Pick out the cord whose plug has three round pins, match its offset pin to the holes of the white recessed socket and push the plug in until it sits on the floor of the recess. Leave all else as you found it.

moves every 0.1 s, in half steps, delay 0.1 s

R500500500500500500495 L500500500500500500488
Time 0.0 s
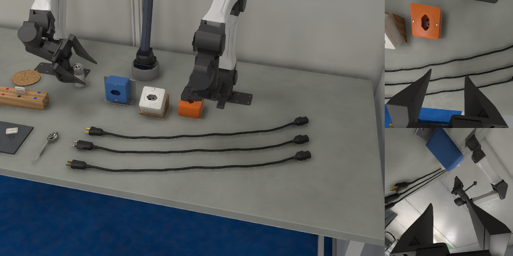C540 R429728583592520468538447576075 L522731557500600501598500479075

R497488483497496508500 L492498497500490506500
R496468459494490520495 L477492491498476513479
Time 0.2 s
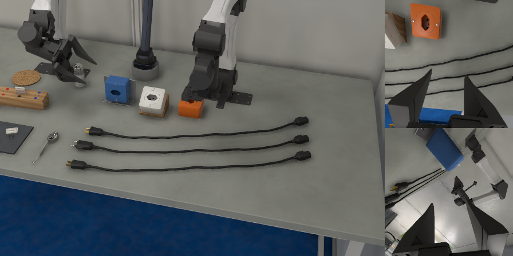C540 R429728583593521468538448576070 L522731557500600501598501479063

R492464426490482535500 L458488483498458521500
R490484407485474548495 L444482471500442528488
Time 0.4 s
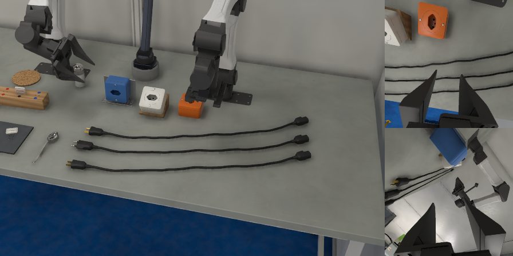C540 R428723576591530473539455580065 L518730557492600501600508495052

R485516399484472555500 L434480464504432535500
R485538402485472556500 L430480463510430538500
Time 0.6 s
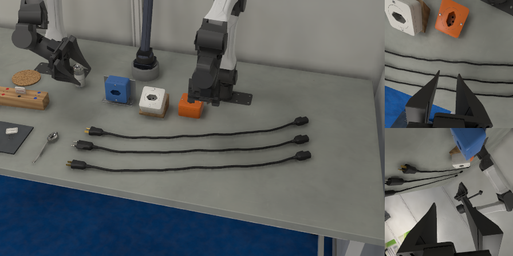C540 R427723566587545479538467586060 L512728554482598500597518516040

R484554401485470556500 L425478461517430540500
R484562398484470555500 L424478460524432538500
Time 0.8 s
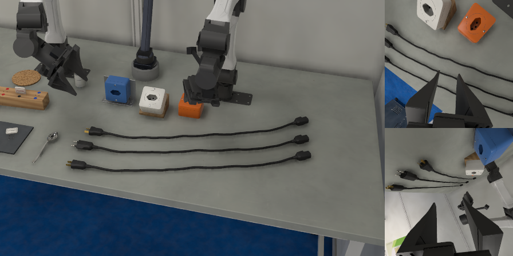C540 R425728557579560485535478591060 L505727552469595500587528539040

R482566405485472551500 L423478458532436538500
R482566414487476547500 L423476458538438539500
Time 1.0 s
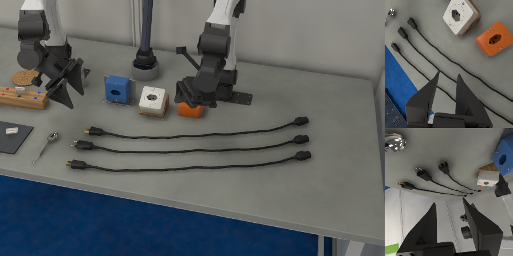C540 R423734547568572488529489595060 L497725549457590503572533561040

R488566431490480538500 L424474457542442537500
R498566446494484531500 L425474455548446534500
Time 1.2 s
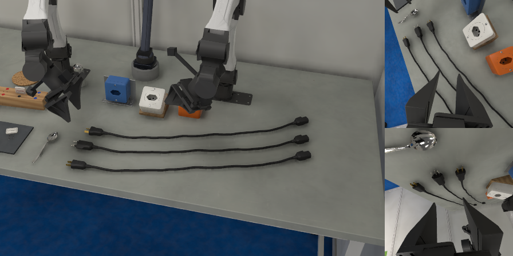C540 R422738541561578488525495597060 L492723547448586505559531574040

R506566463497488520500 L431476458549454530500
R514566478497494511500 L437478467545466526500
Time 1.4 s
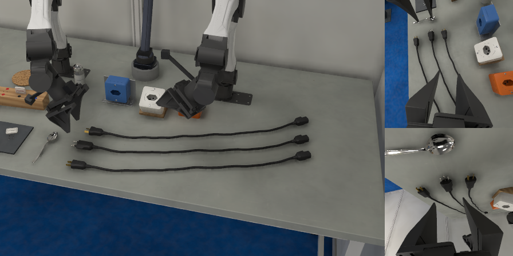C540 R422744537554583491520498598060 L485721543438578509541522589040

R514550486 L444480474538474522500
R509534494 L454484478531480517500
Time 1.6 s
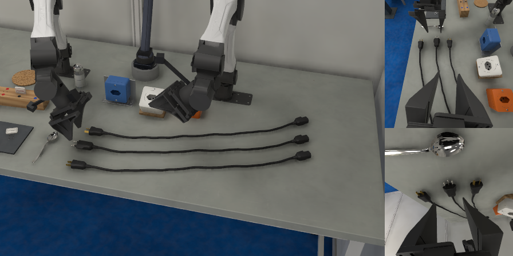C540 R424749535553584490519500598060 L478719540430570514527508596040

L468488484520488511500
L482492487510494507500
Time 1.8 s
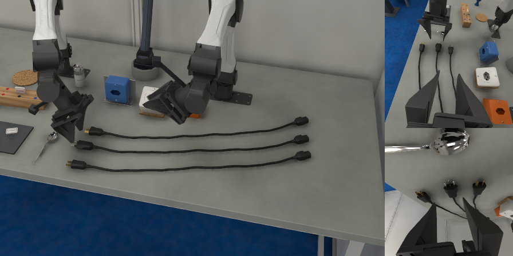C540 R424750534553584489518501598060 L475718539426566516522500598040

hold
R499520504 L493498493
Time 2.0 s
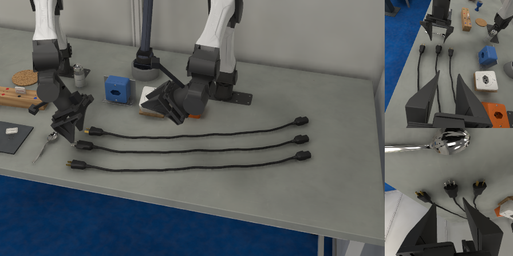C540 R424750534553584489518501598060 L475717539426565517521499598040

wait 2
R499520504
R496526510500500500500
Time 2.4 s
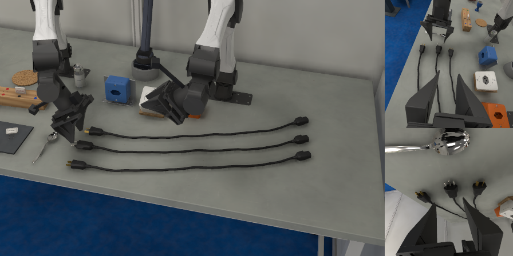C540 R424750535553584489518501598060 L475717539426565516521499598040

R494534514497500500500
R503544514500498500500
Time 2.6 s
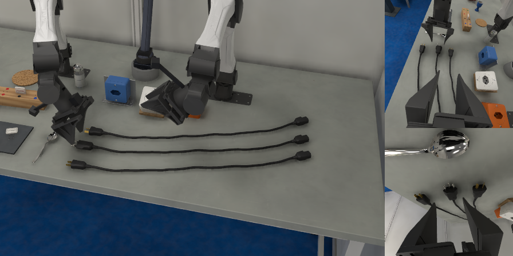C540 R423755536553584490519500598060 L475717539426565516521499598040

R513540504499500501500
R517536494499500501500
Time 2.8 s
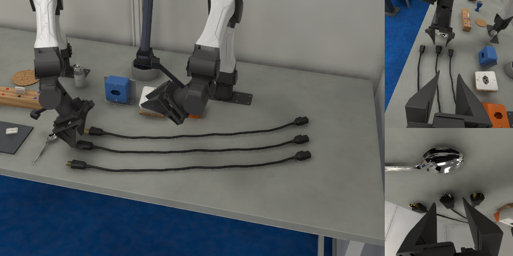C540 R424757538553585491518500598060 L475717539426565516521499598040

R521540499501500501460
R514536503503500503460
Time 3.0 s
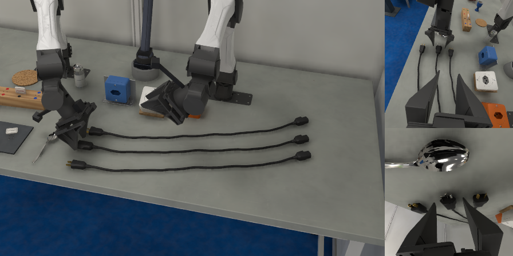C540 R426759536553584489518502598056 L475717539426565516521499598040

R506528506503500503460
R500522500501500501466
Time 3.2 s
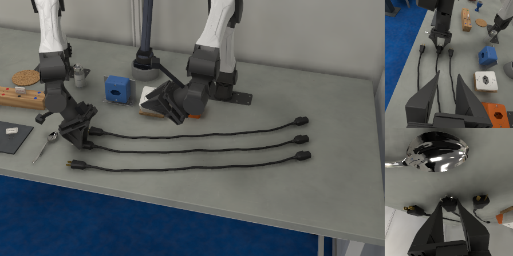C540 R427760537553584489518501598034 L475717539426565516521499598040

R500516503503500503500
R508484506
R515448507500500503500
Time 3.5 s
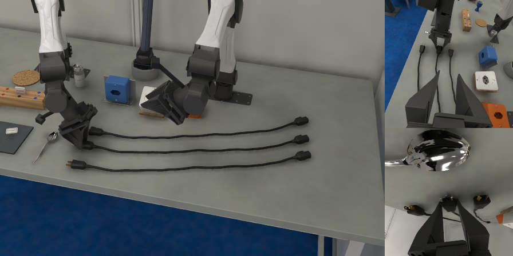C540 R427760537553584489518501598034 L475717539426565516521499598040

R528416506490500504500
R540394500472498505500
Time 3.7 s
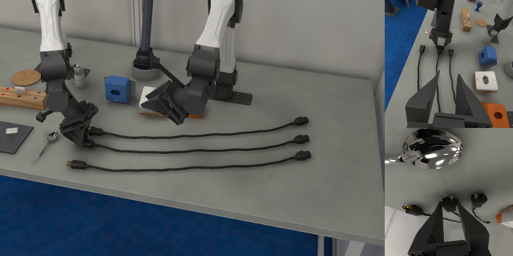C540 R428758538552585491518499598034 L475717539426565516521499598040

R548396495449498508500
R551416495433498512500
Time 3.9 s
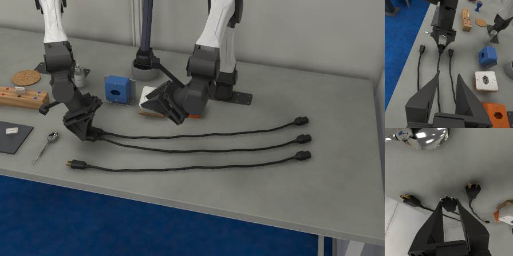C540 R432748538549586483517509598034 L475717539426565516521499598040

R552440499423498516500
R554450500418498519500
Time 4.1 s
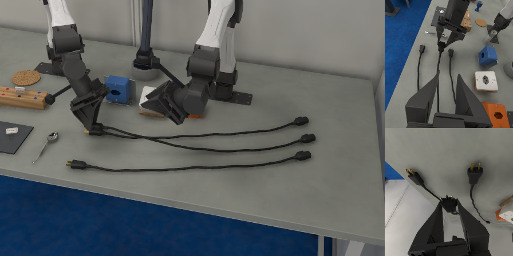C540 R437741538545581464515533593034 L475717539426565516521499598040

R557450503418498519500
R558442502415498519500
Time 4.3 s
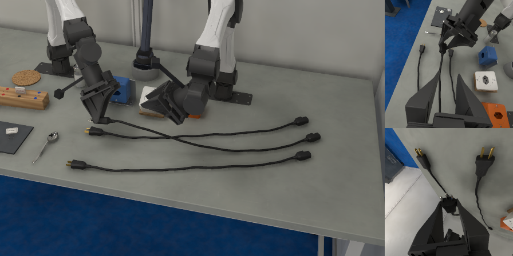C540 R442738538540572443511558581034 L475717539426565516521499598040

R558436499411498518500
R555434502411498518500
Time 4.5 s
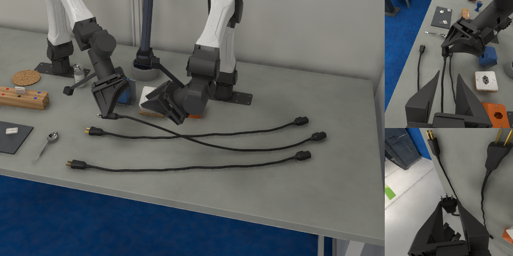C540 R447736538537561430507573568034 L475717539426565516521499598040

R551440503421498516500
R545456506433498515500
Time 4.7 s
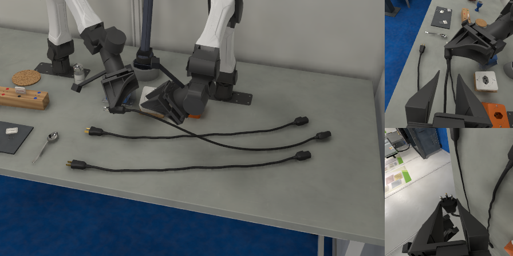C540 R452729538535540415501590543034 L475717539426565516521499598040

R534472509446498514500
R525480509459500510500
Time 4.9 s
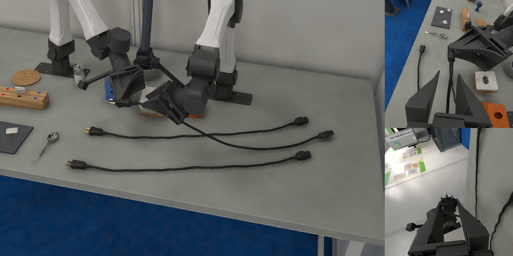C540 R458724539534517408495598517034 L475717539426565516521499598040

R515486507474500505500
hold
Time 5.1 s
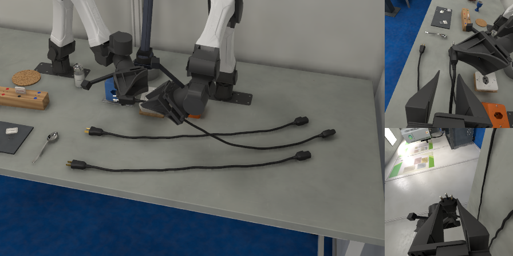C540 R460722539534508406492600505034 L475717539426565516521499598040

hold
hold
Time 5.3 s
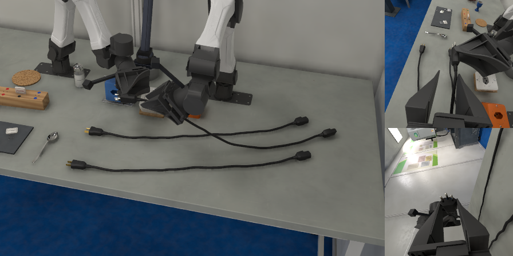C540 R460722540534506406491600504034 L475717539426565516521499598040

hold
L477504505501496499500
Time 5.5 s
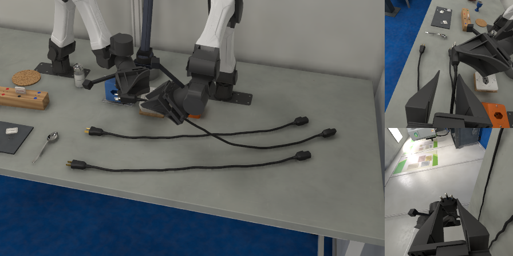C540 R460722540534506406491600504034 L475717539426565516521499598040

L460510517504492496500
L456514526506490494500
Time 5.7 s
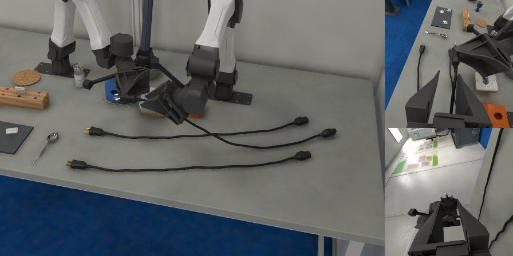C540 R460722540533507406491599504034 L473718539426565516519498598040

L464512527506492494500
L480502517501494496500
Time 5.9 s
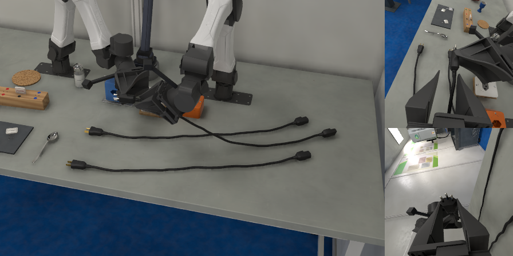C540 R460722539533507406491599504034 L468720542427566516516494599040

hold
hold
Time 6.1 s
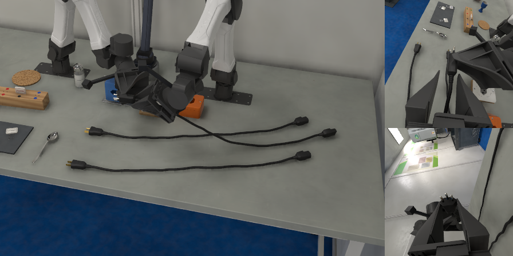C540 R460722539533507406491599504034 L467720543427567515514492599040

hold
hold
L489510506499502499500
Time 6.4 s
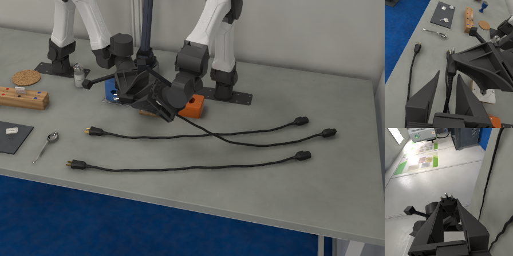C540 R460722540533507406491599504034 L467720543427567515514492599040

L479520507500502497500
L479518507
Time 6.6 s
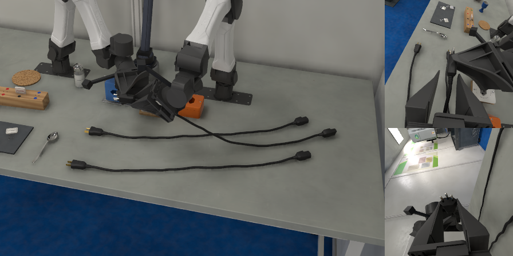C540 R460722540533507406491599504034 L465720544427567516515493599040

L486514506499500499500
hold
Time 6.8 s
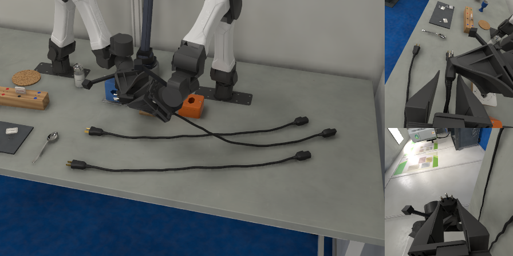C540 R460722540533507406491599504034 L464721544427567516515493599040

L497512503
L499508501500500497460
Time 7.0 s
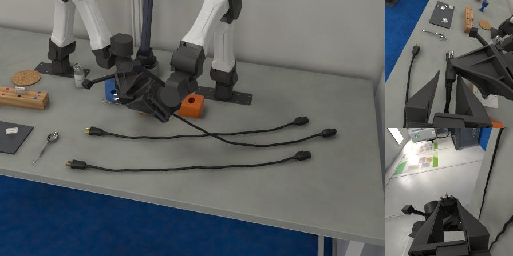C540 R460722540533507406491599504034 L463721544427567515515493599040

hold
hold
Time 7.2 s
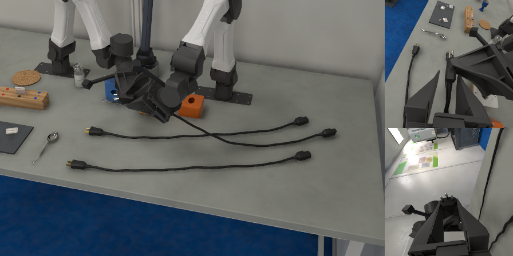C540 R460722540533507406491599504034 L463722544428567515515493599026

hold
hold
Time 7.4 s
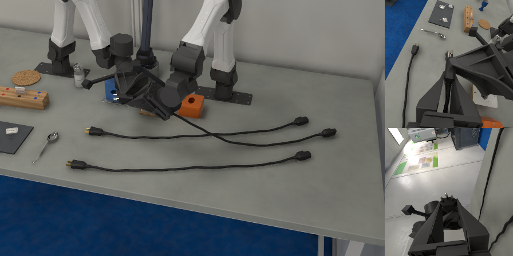C540 R460722539533507406491599504034 L463722545428567516515493599018

hold
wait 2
R508496503496498499520
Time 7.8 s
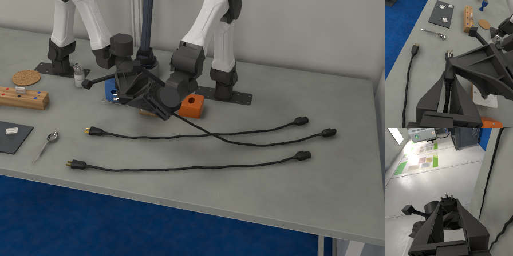C540 R460722539533507406491599504034 L463722545428567516515493599018

hold
hold
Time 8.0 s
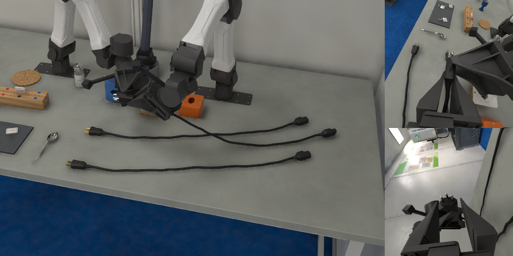C540 R460722540533506406491600503054 L463722545428567516515493599018

R504498501
R498496521
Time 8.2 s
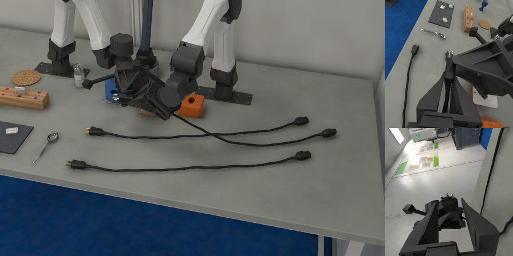C540 R460722540533506406491600503054 L463722545428567516515493599018

R487490558
R479484587504494501500 L499506501493506501500
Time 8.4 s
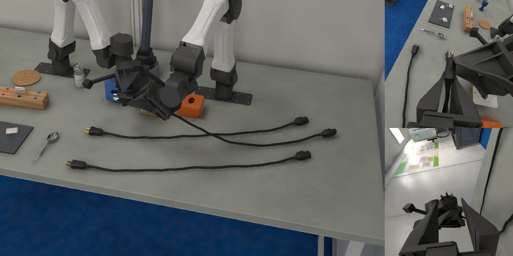C540 R459723544534507406490599503054 L463722545428567516515493599018

R482472593514488500500 L500504506480516505500
R494472590527480502500 L500504514467530512500
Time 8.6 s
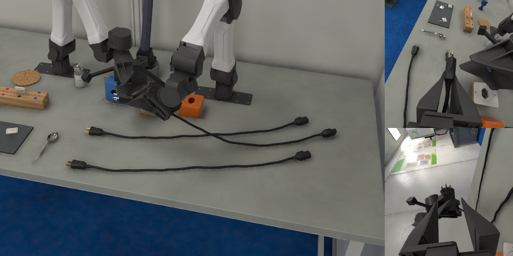C540 R458721551537509407489599505054 L463722545428567516517496598018

R502484596542474506500 L500504520457544519500
R506494603554466512500 L500502523452552522500
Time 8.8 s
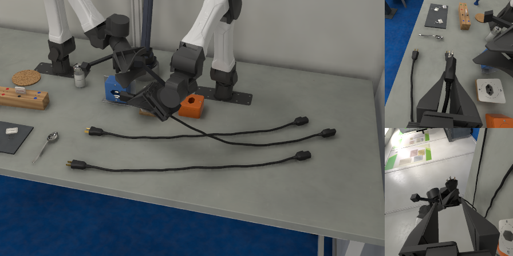C540 R458717560544517412489598514054 L464722547427566516528509595018

R510494610561462513500 L501500521446554525500
R513482608558462510500 L501494518445556526500
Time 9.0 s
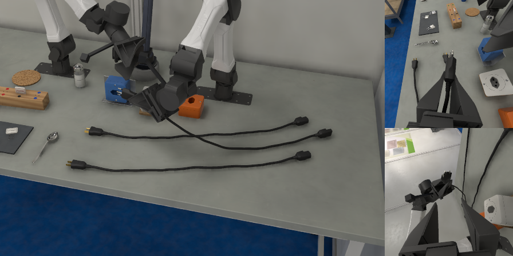C540 R460718572555541427478591535054 L464723550425563519548531582018

R512478598552466508500 L503492517443556528500
R508478582544472505500 L504492516443556528500
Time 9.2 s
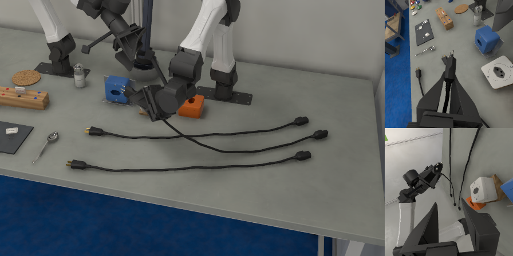C540 R461716582561555443470583547054 L465723552424561522559550564018

R505480568535478502500 L503492520445556529500
R504482547525486500500 L503492523446558528500
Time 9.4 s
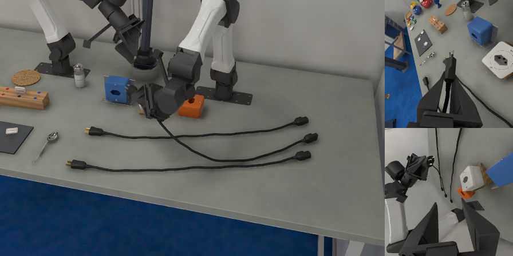C540 R461716587563561452465577553054 L466723554423560524563562547018

R503486525513492499500 L501492527446558525500
L501492527446558525500
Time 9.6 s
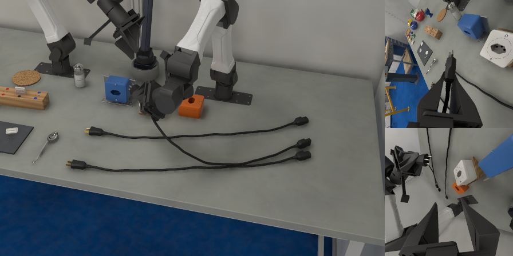C540 R461715591564565459462573557054 L466723556423558528564574522018

L500494525446558528500
L500494523446558528500
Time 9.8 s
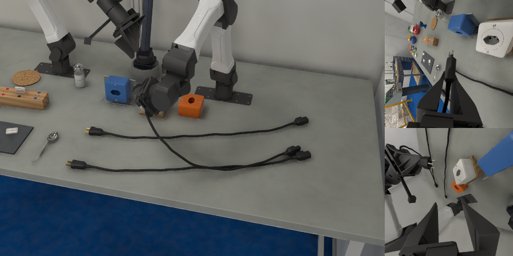C540 R461715591564565460462573557054 L467723559425558532557581488018

L500494523445558526500
L500494523445558526500
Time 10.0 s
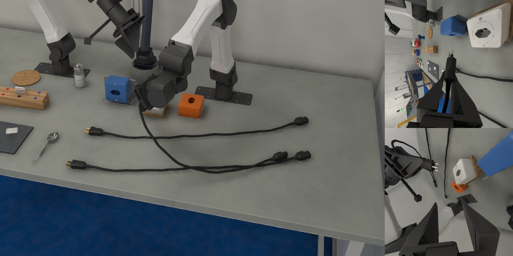C540 R461715591564565460462573557054 L468722561426558535549581469018

L503496523445558526500
L504492521443558525500
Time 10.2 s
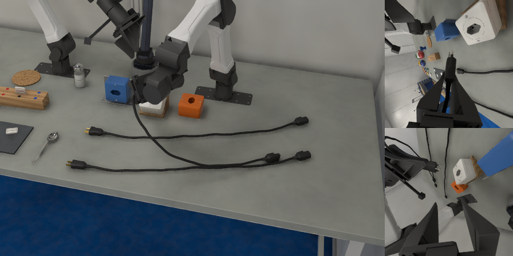C540 R461715591564565460462573557054 L468723564429558540530576443018

L504488521443554525500
L501484518447548524500
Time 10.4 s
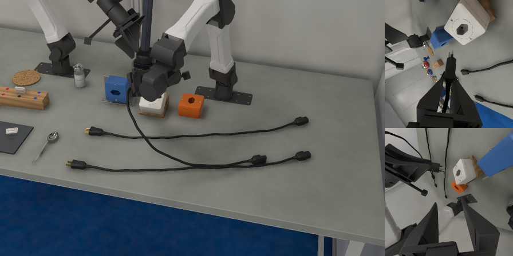C540 R461715591564565460462573557054 L469724566432560543517569430018

L503484517455542522500
L505498520466532517500
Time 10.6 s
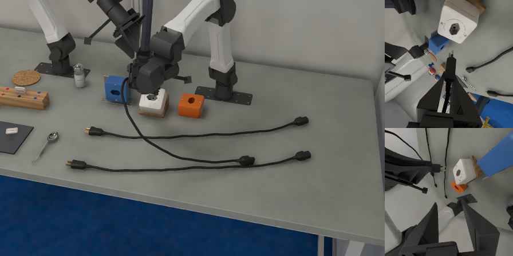C540 R461715591564565460462573557054 L469723567434562543501557418018

L507516524477520511500
L505530528486512506500
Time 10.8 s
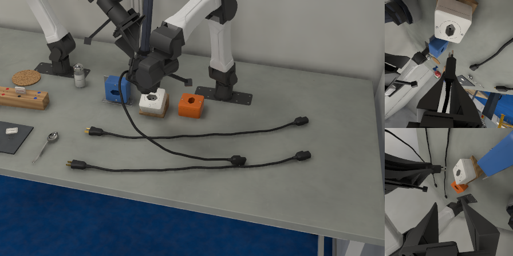C540 R461715591564565460462573557054 L469724569435563543491549413018

L503532525489508506500
L501524518
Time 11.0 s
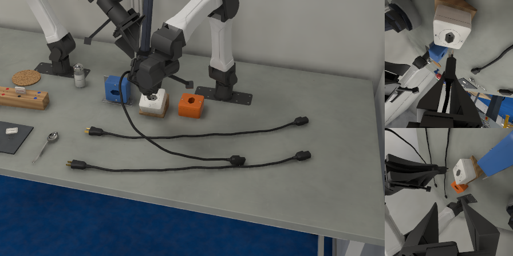C540 R461715591564565460462573557054 L470727572436564543488548413018

hold
L496500501
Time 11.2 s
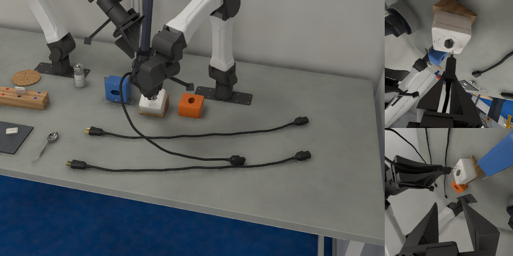C540 R461715591564565460462573557054 L470730573436564543487547413018

hold
R503490506
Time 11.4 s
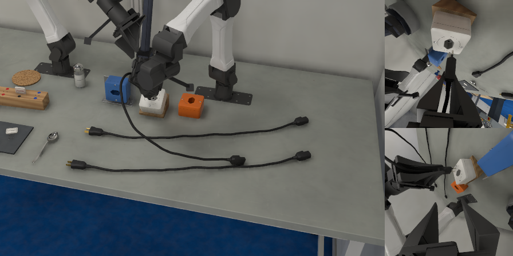C540 R461715591564565460462573557054 L470730573436564543487546412018

hold
hold
L506500517500506503500
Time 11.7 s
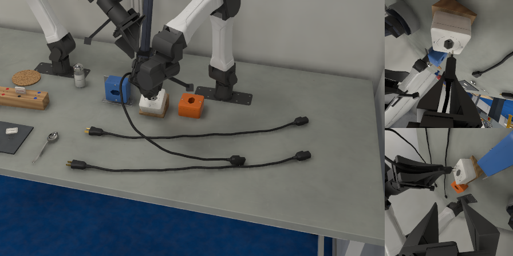C540 R461715591564565460462573557054 L470730573436564543487546412018

L514506531504510504500
L511504528504510504500
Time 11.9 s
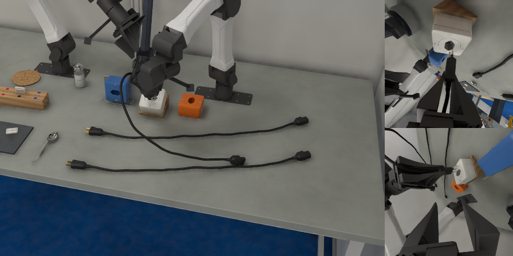C540 R461715591564565460462573557054 L472731576437563546485548414018

L504496516
hold
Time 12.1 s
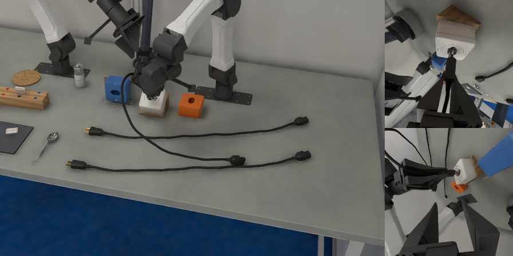C540 R461715591564565460462573557054 L472732577438562548483549414018

L499492507
hold
hold
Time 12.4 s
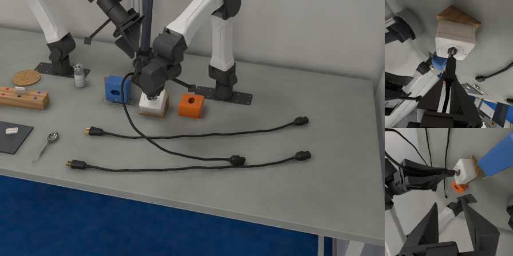C540 R461715591564565460462573557054 L472732577438562548483549414018

L499500507497502503500
L499508507494502503500
L500512508
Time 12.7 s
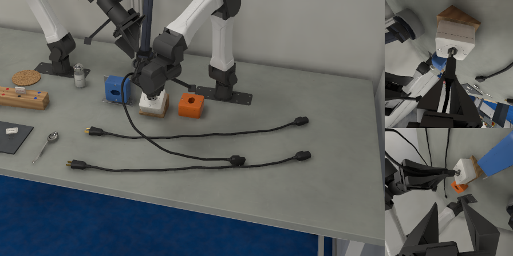C540 R461715591564565460462573557054 L472732577438563548483549414018

L499510507
L497504506496500504500
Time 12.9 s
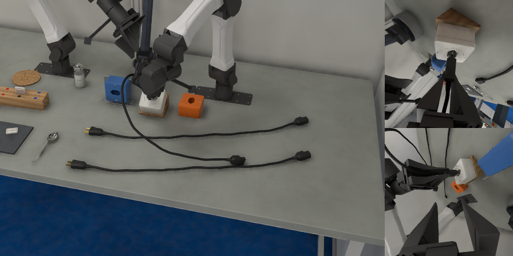C540 R461715591564565460462573557054 L473734578438563547483548414018

hold
hold
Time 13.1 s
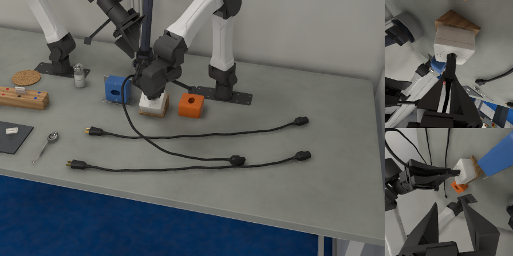C540 R461715591564565460462573557054 L473735579438563547484548414018

hold
hold
L494506503499504501500
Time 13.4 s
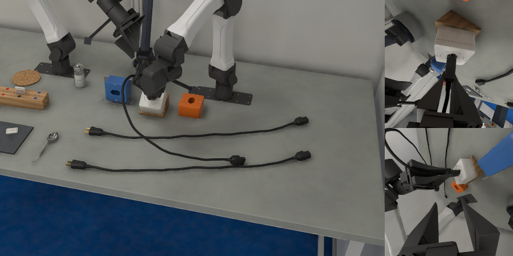C540 R461715591564565460462573557054 L473735579438563547484548414018

L494516506500506500500
L501522510504506496500
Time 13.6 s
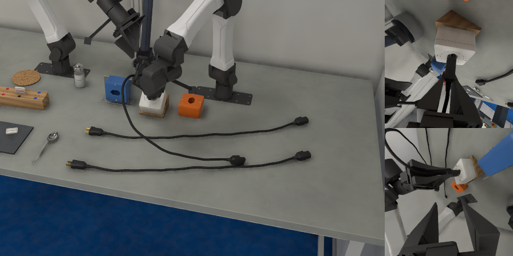C540 R461715591564565460462573557054 L473735579439563548483549414018

L508524511506504492500
L511520514503500494500
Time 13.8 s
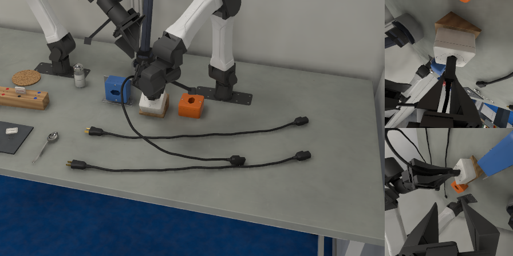C540 R461715591564565460462573557054 L473737580440563549483550415018

L513518519500498497500
L518522524500498494500
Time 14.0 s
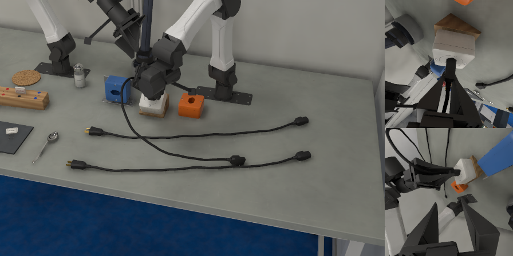C540 R461715591564565460462573557054 L473737580439563548484549414018

L522526528504502490500
L524528527
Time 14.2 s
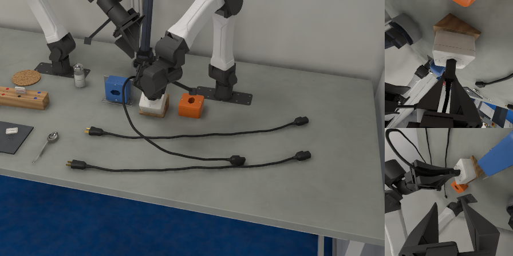C540 R461715591564565460462573557054 L473737580438563546484547413018

hold
L522528526509502486500
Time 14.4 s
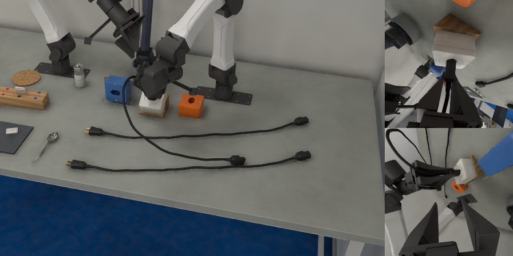C540 R461715591564565460462573557054 L473737580438563546484547414018

hold
hold
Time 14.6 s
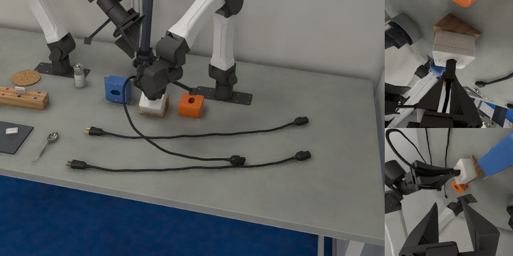C540 R461715591564565460462573557054 L473737580438563546484548413018

L542546546517506475500
L562564566524506462500
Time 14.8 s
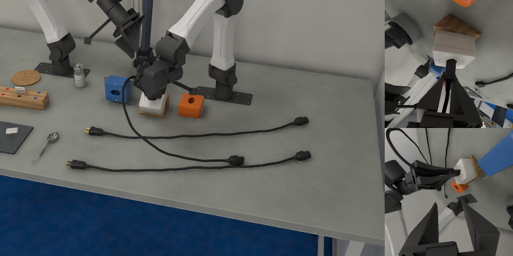C540 R461715591564565460462573557054 L473738581438563547484548414018

L581574583530508448500
L601578597536510437500
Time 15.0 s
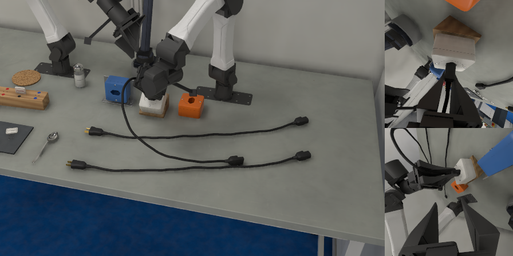C540 R461715591564565460462573557054 L474739582439563548484549414018

L619580610540512427500
L636584621545512417500
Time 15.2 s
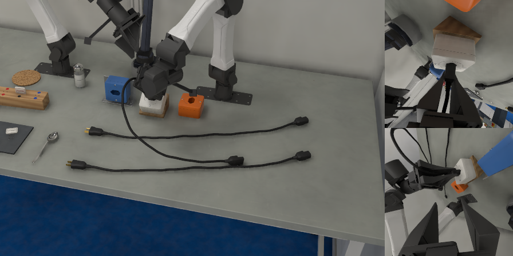C540 R461715591564565460462573557054 L474740583439563548484550415018

L642584624546514416500
L643580623546514413500
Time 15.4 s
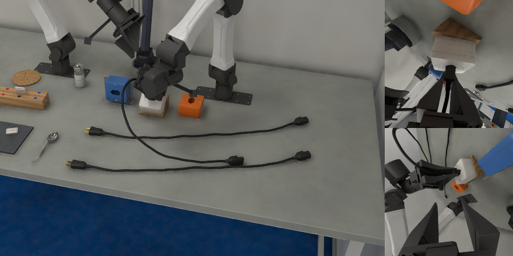C540 R461715591564565460462573557054 L474741583440563549484550415018

hold
L640576620545512417500
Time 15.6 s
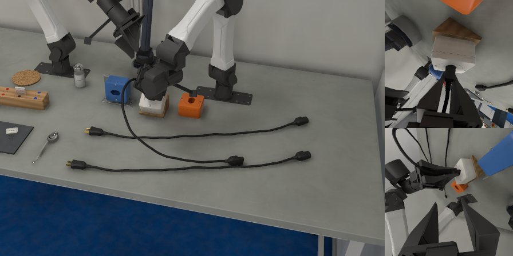C540 R461715591564565460462573557054 L474741583440563549484551415018

L622564604537512427500
L600552587532510441500
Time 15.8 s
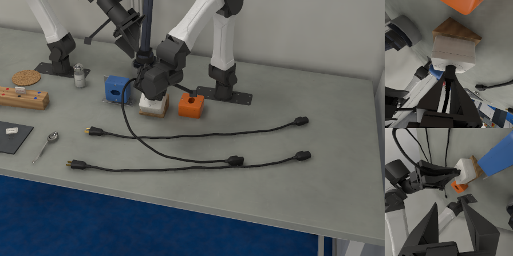C540 R461715591565565460462573557054 L473740582437562547484549414018

L577538567524508454500
L555524547517506466500
L534510529509504480500
L514498511503502492500
L493486493496502507500
L476478479490500515500
L486490489494500508500
L497504503500502500500
L500506503501502499500
hold
hold
L500504503501502499514
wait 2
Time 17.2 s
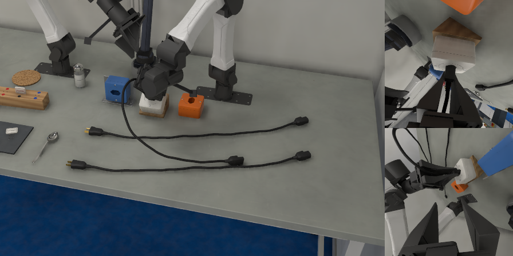C540 R461715591565565460462573557054 L473740582437562547484549414032

hold
L503504500
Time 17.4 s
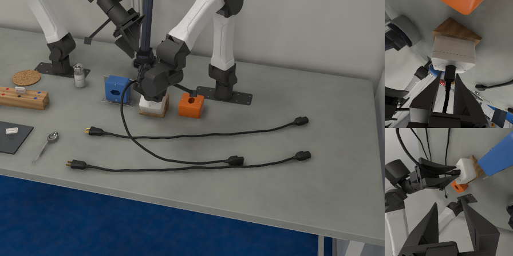C540 R461715591565565460462573557054 L473740582437562547484549414032

L517496494500502500500
L533482485499502501500
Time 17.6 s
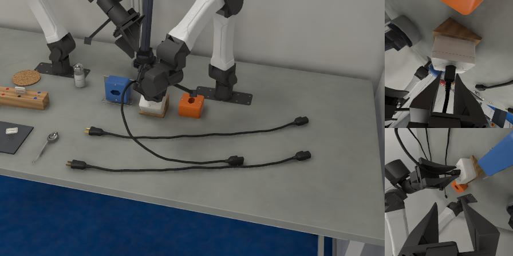C540 R461715591565565460462573557054 L474740581438562547484549414032

L546460466496500504500
L547442457496500507500
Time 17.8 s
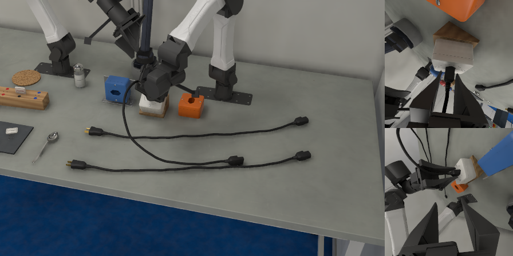C540 R461715591565565460462573557054 L478739580438563548483549414032

L537434452493500510500
L527442459493498510500
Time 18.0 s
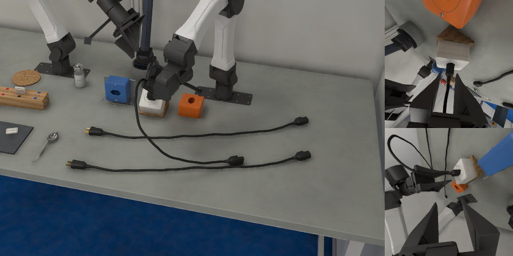C540 R461715591565565460462573557054 L483733576437562547482547413032

L516464476
hold
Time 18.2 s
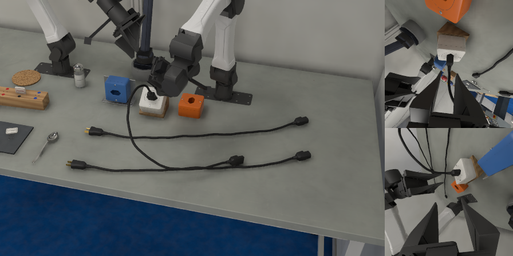C540 R461715591565565460462573557054 L486728572435562544482544412032

hold
hold
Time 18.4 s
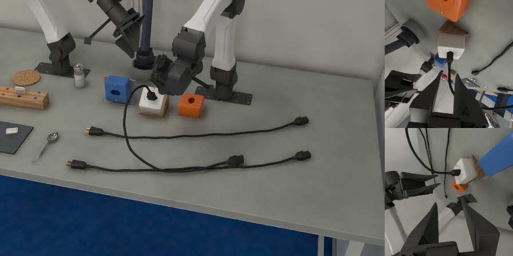C540 R461715591565565460462573557054 L486728572435562544482544412032

hold
hold
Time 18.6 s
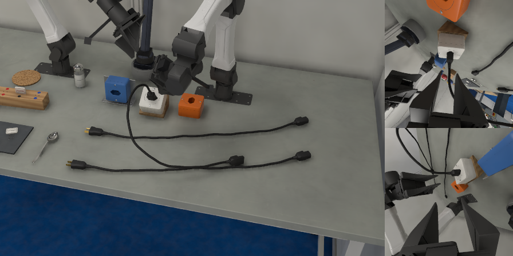C540 R461715591565565460462573557054 L486728572435562544482544412032

hold
hold
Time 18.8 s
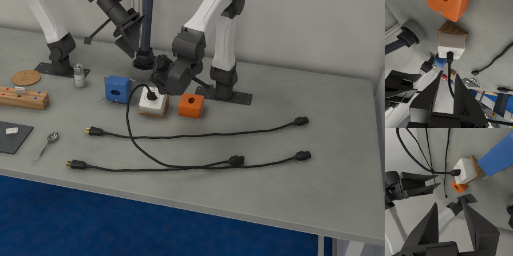C540 R461715591565565460462573557054 L486727572435562544482544412032

hold
hold
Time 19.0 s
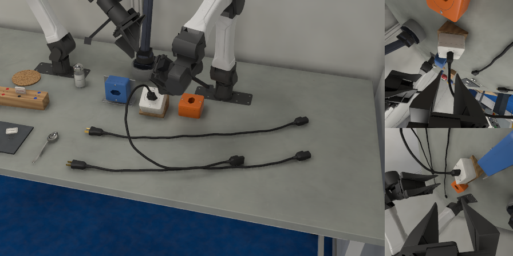C540 R461715591565565460462573557054 L486727572435562544482544412032

hold
hold
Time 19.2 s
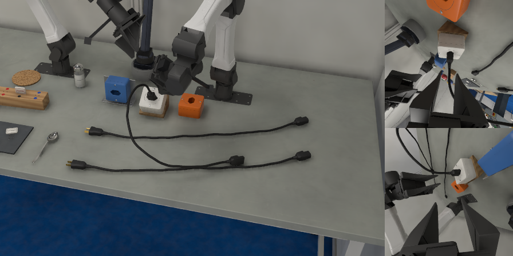C540 R461715591565565460462573557054 L486727572435562544482544412032

hold
hold
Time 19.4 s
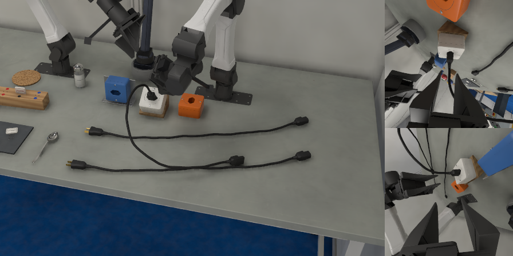C540 R461715591565565460462573557054 L486727572435562544482544412032

hold
hold
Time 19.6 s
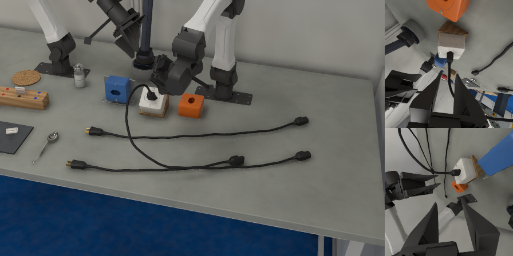C540 R461715591565565460462573557054 L486727572435562544482544412032

hold
hold
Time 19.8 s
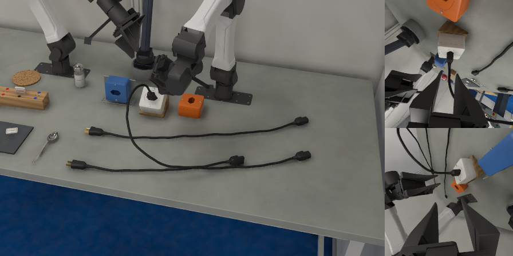C540 R461715591565565460462573557054 L486727572435562544482544412032

hold
hold
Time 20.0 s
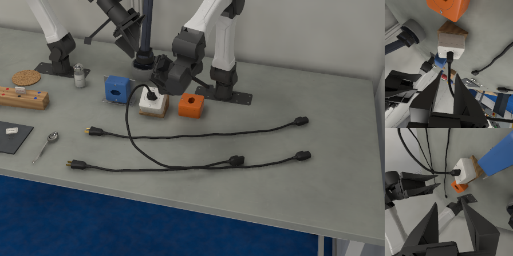C540 R461715591565565460462573557054 L486727572435562544482544412032

hold
hold
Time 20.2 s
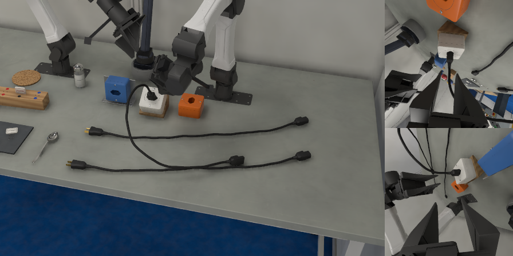C540 R461715591565565460462573557054 L486727572435562544482544412032

hold
hold
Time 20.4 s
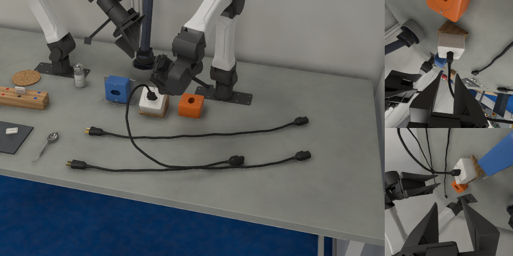C540 R461715591565565460462573557054 L486727572435562544482544412032

done
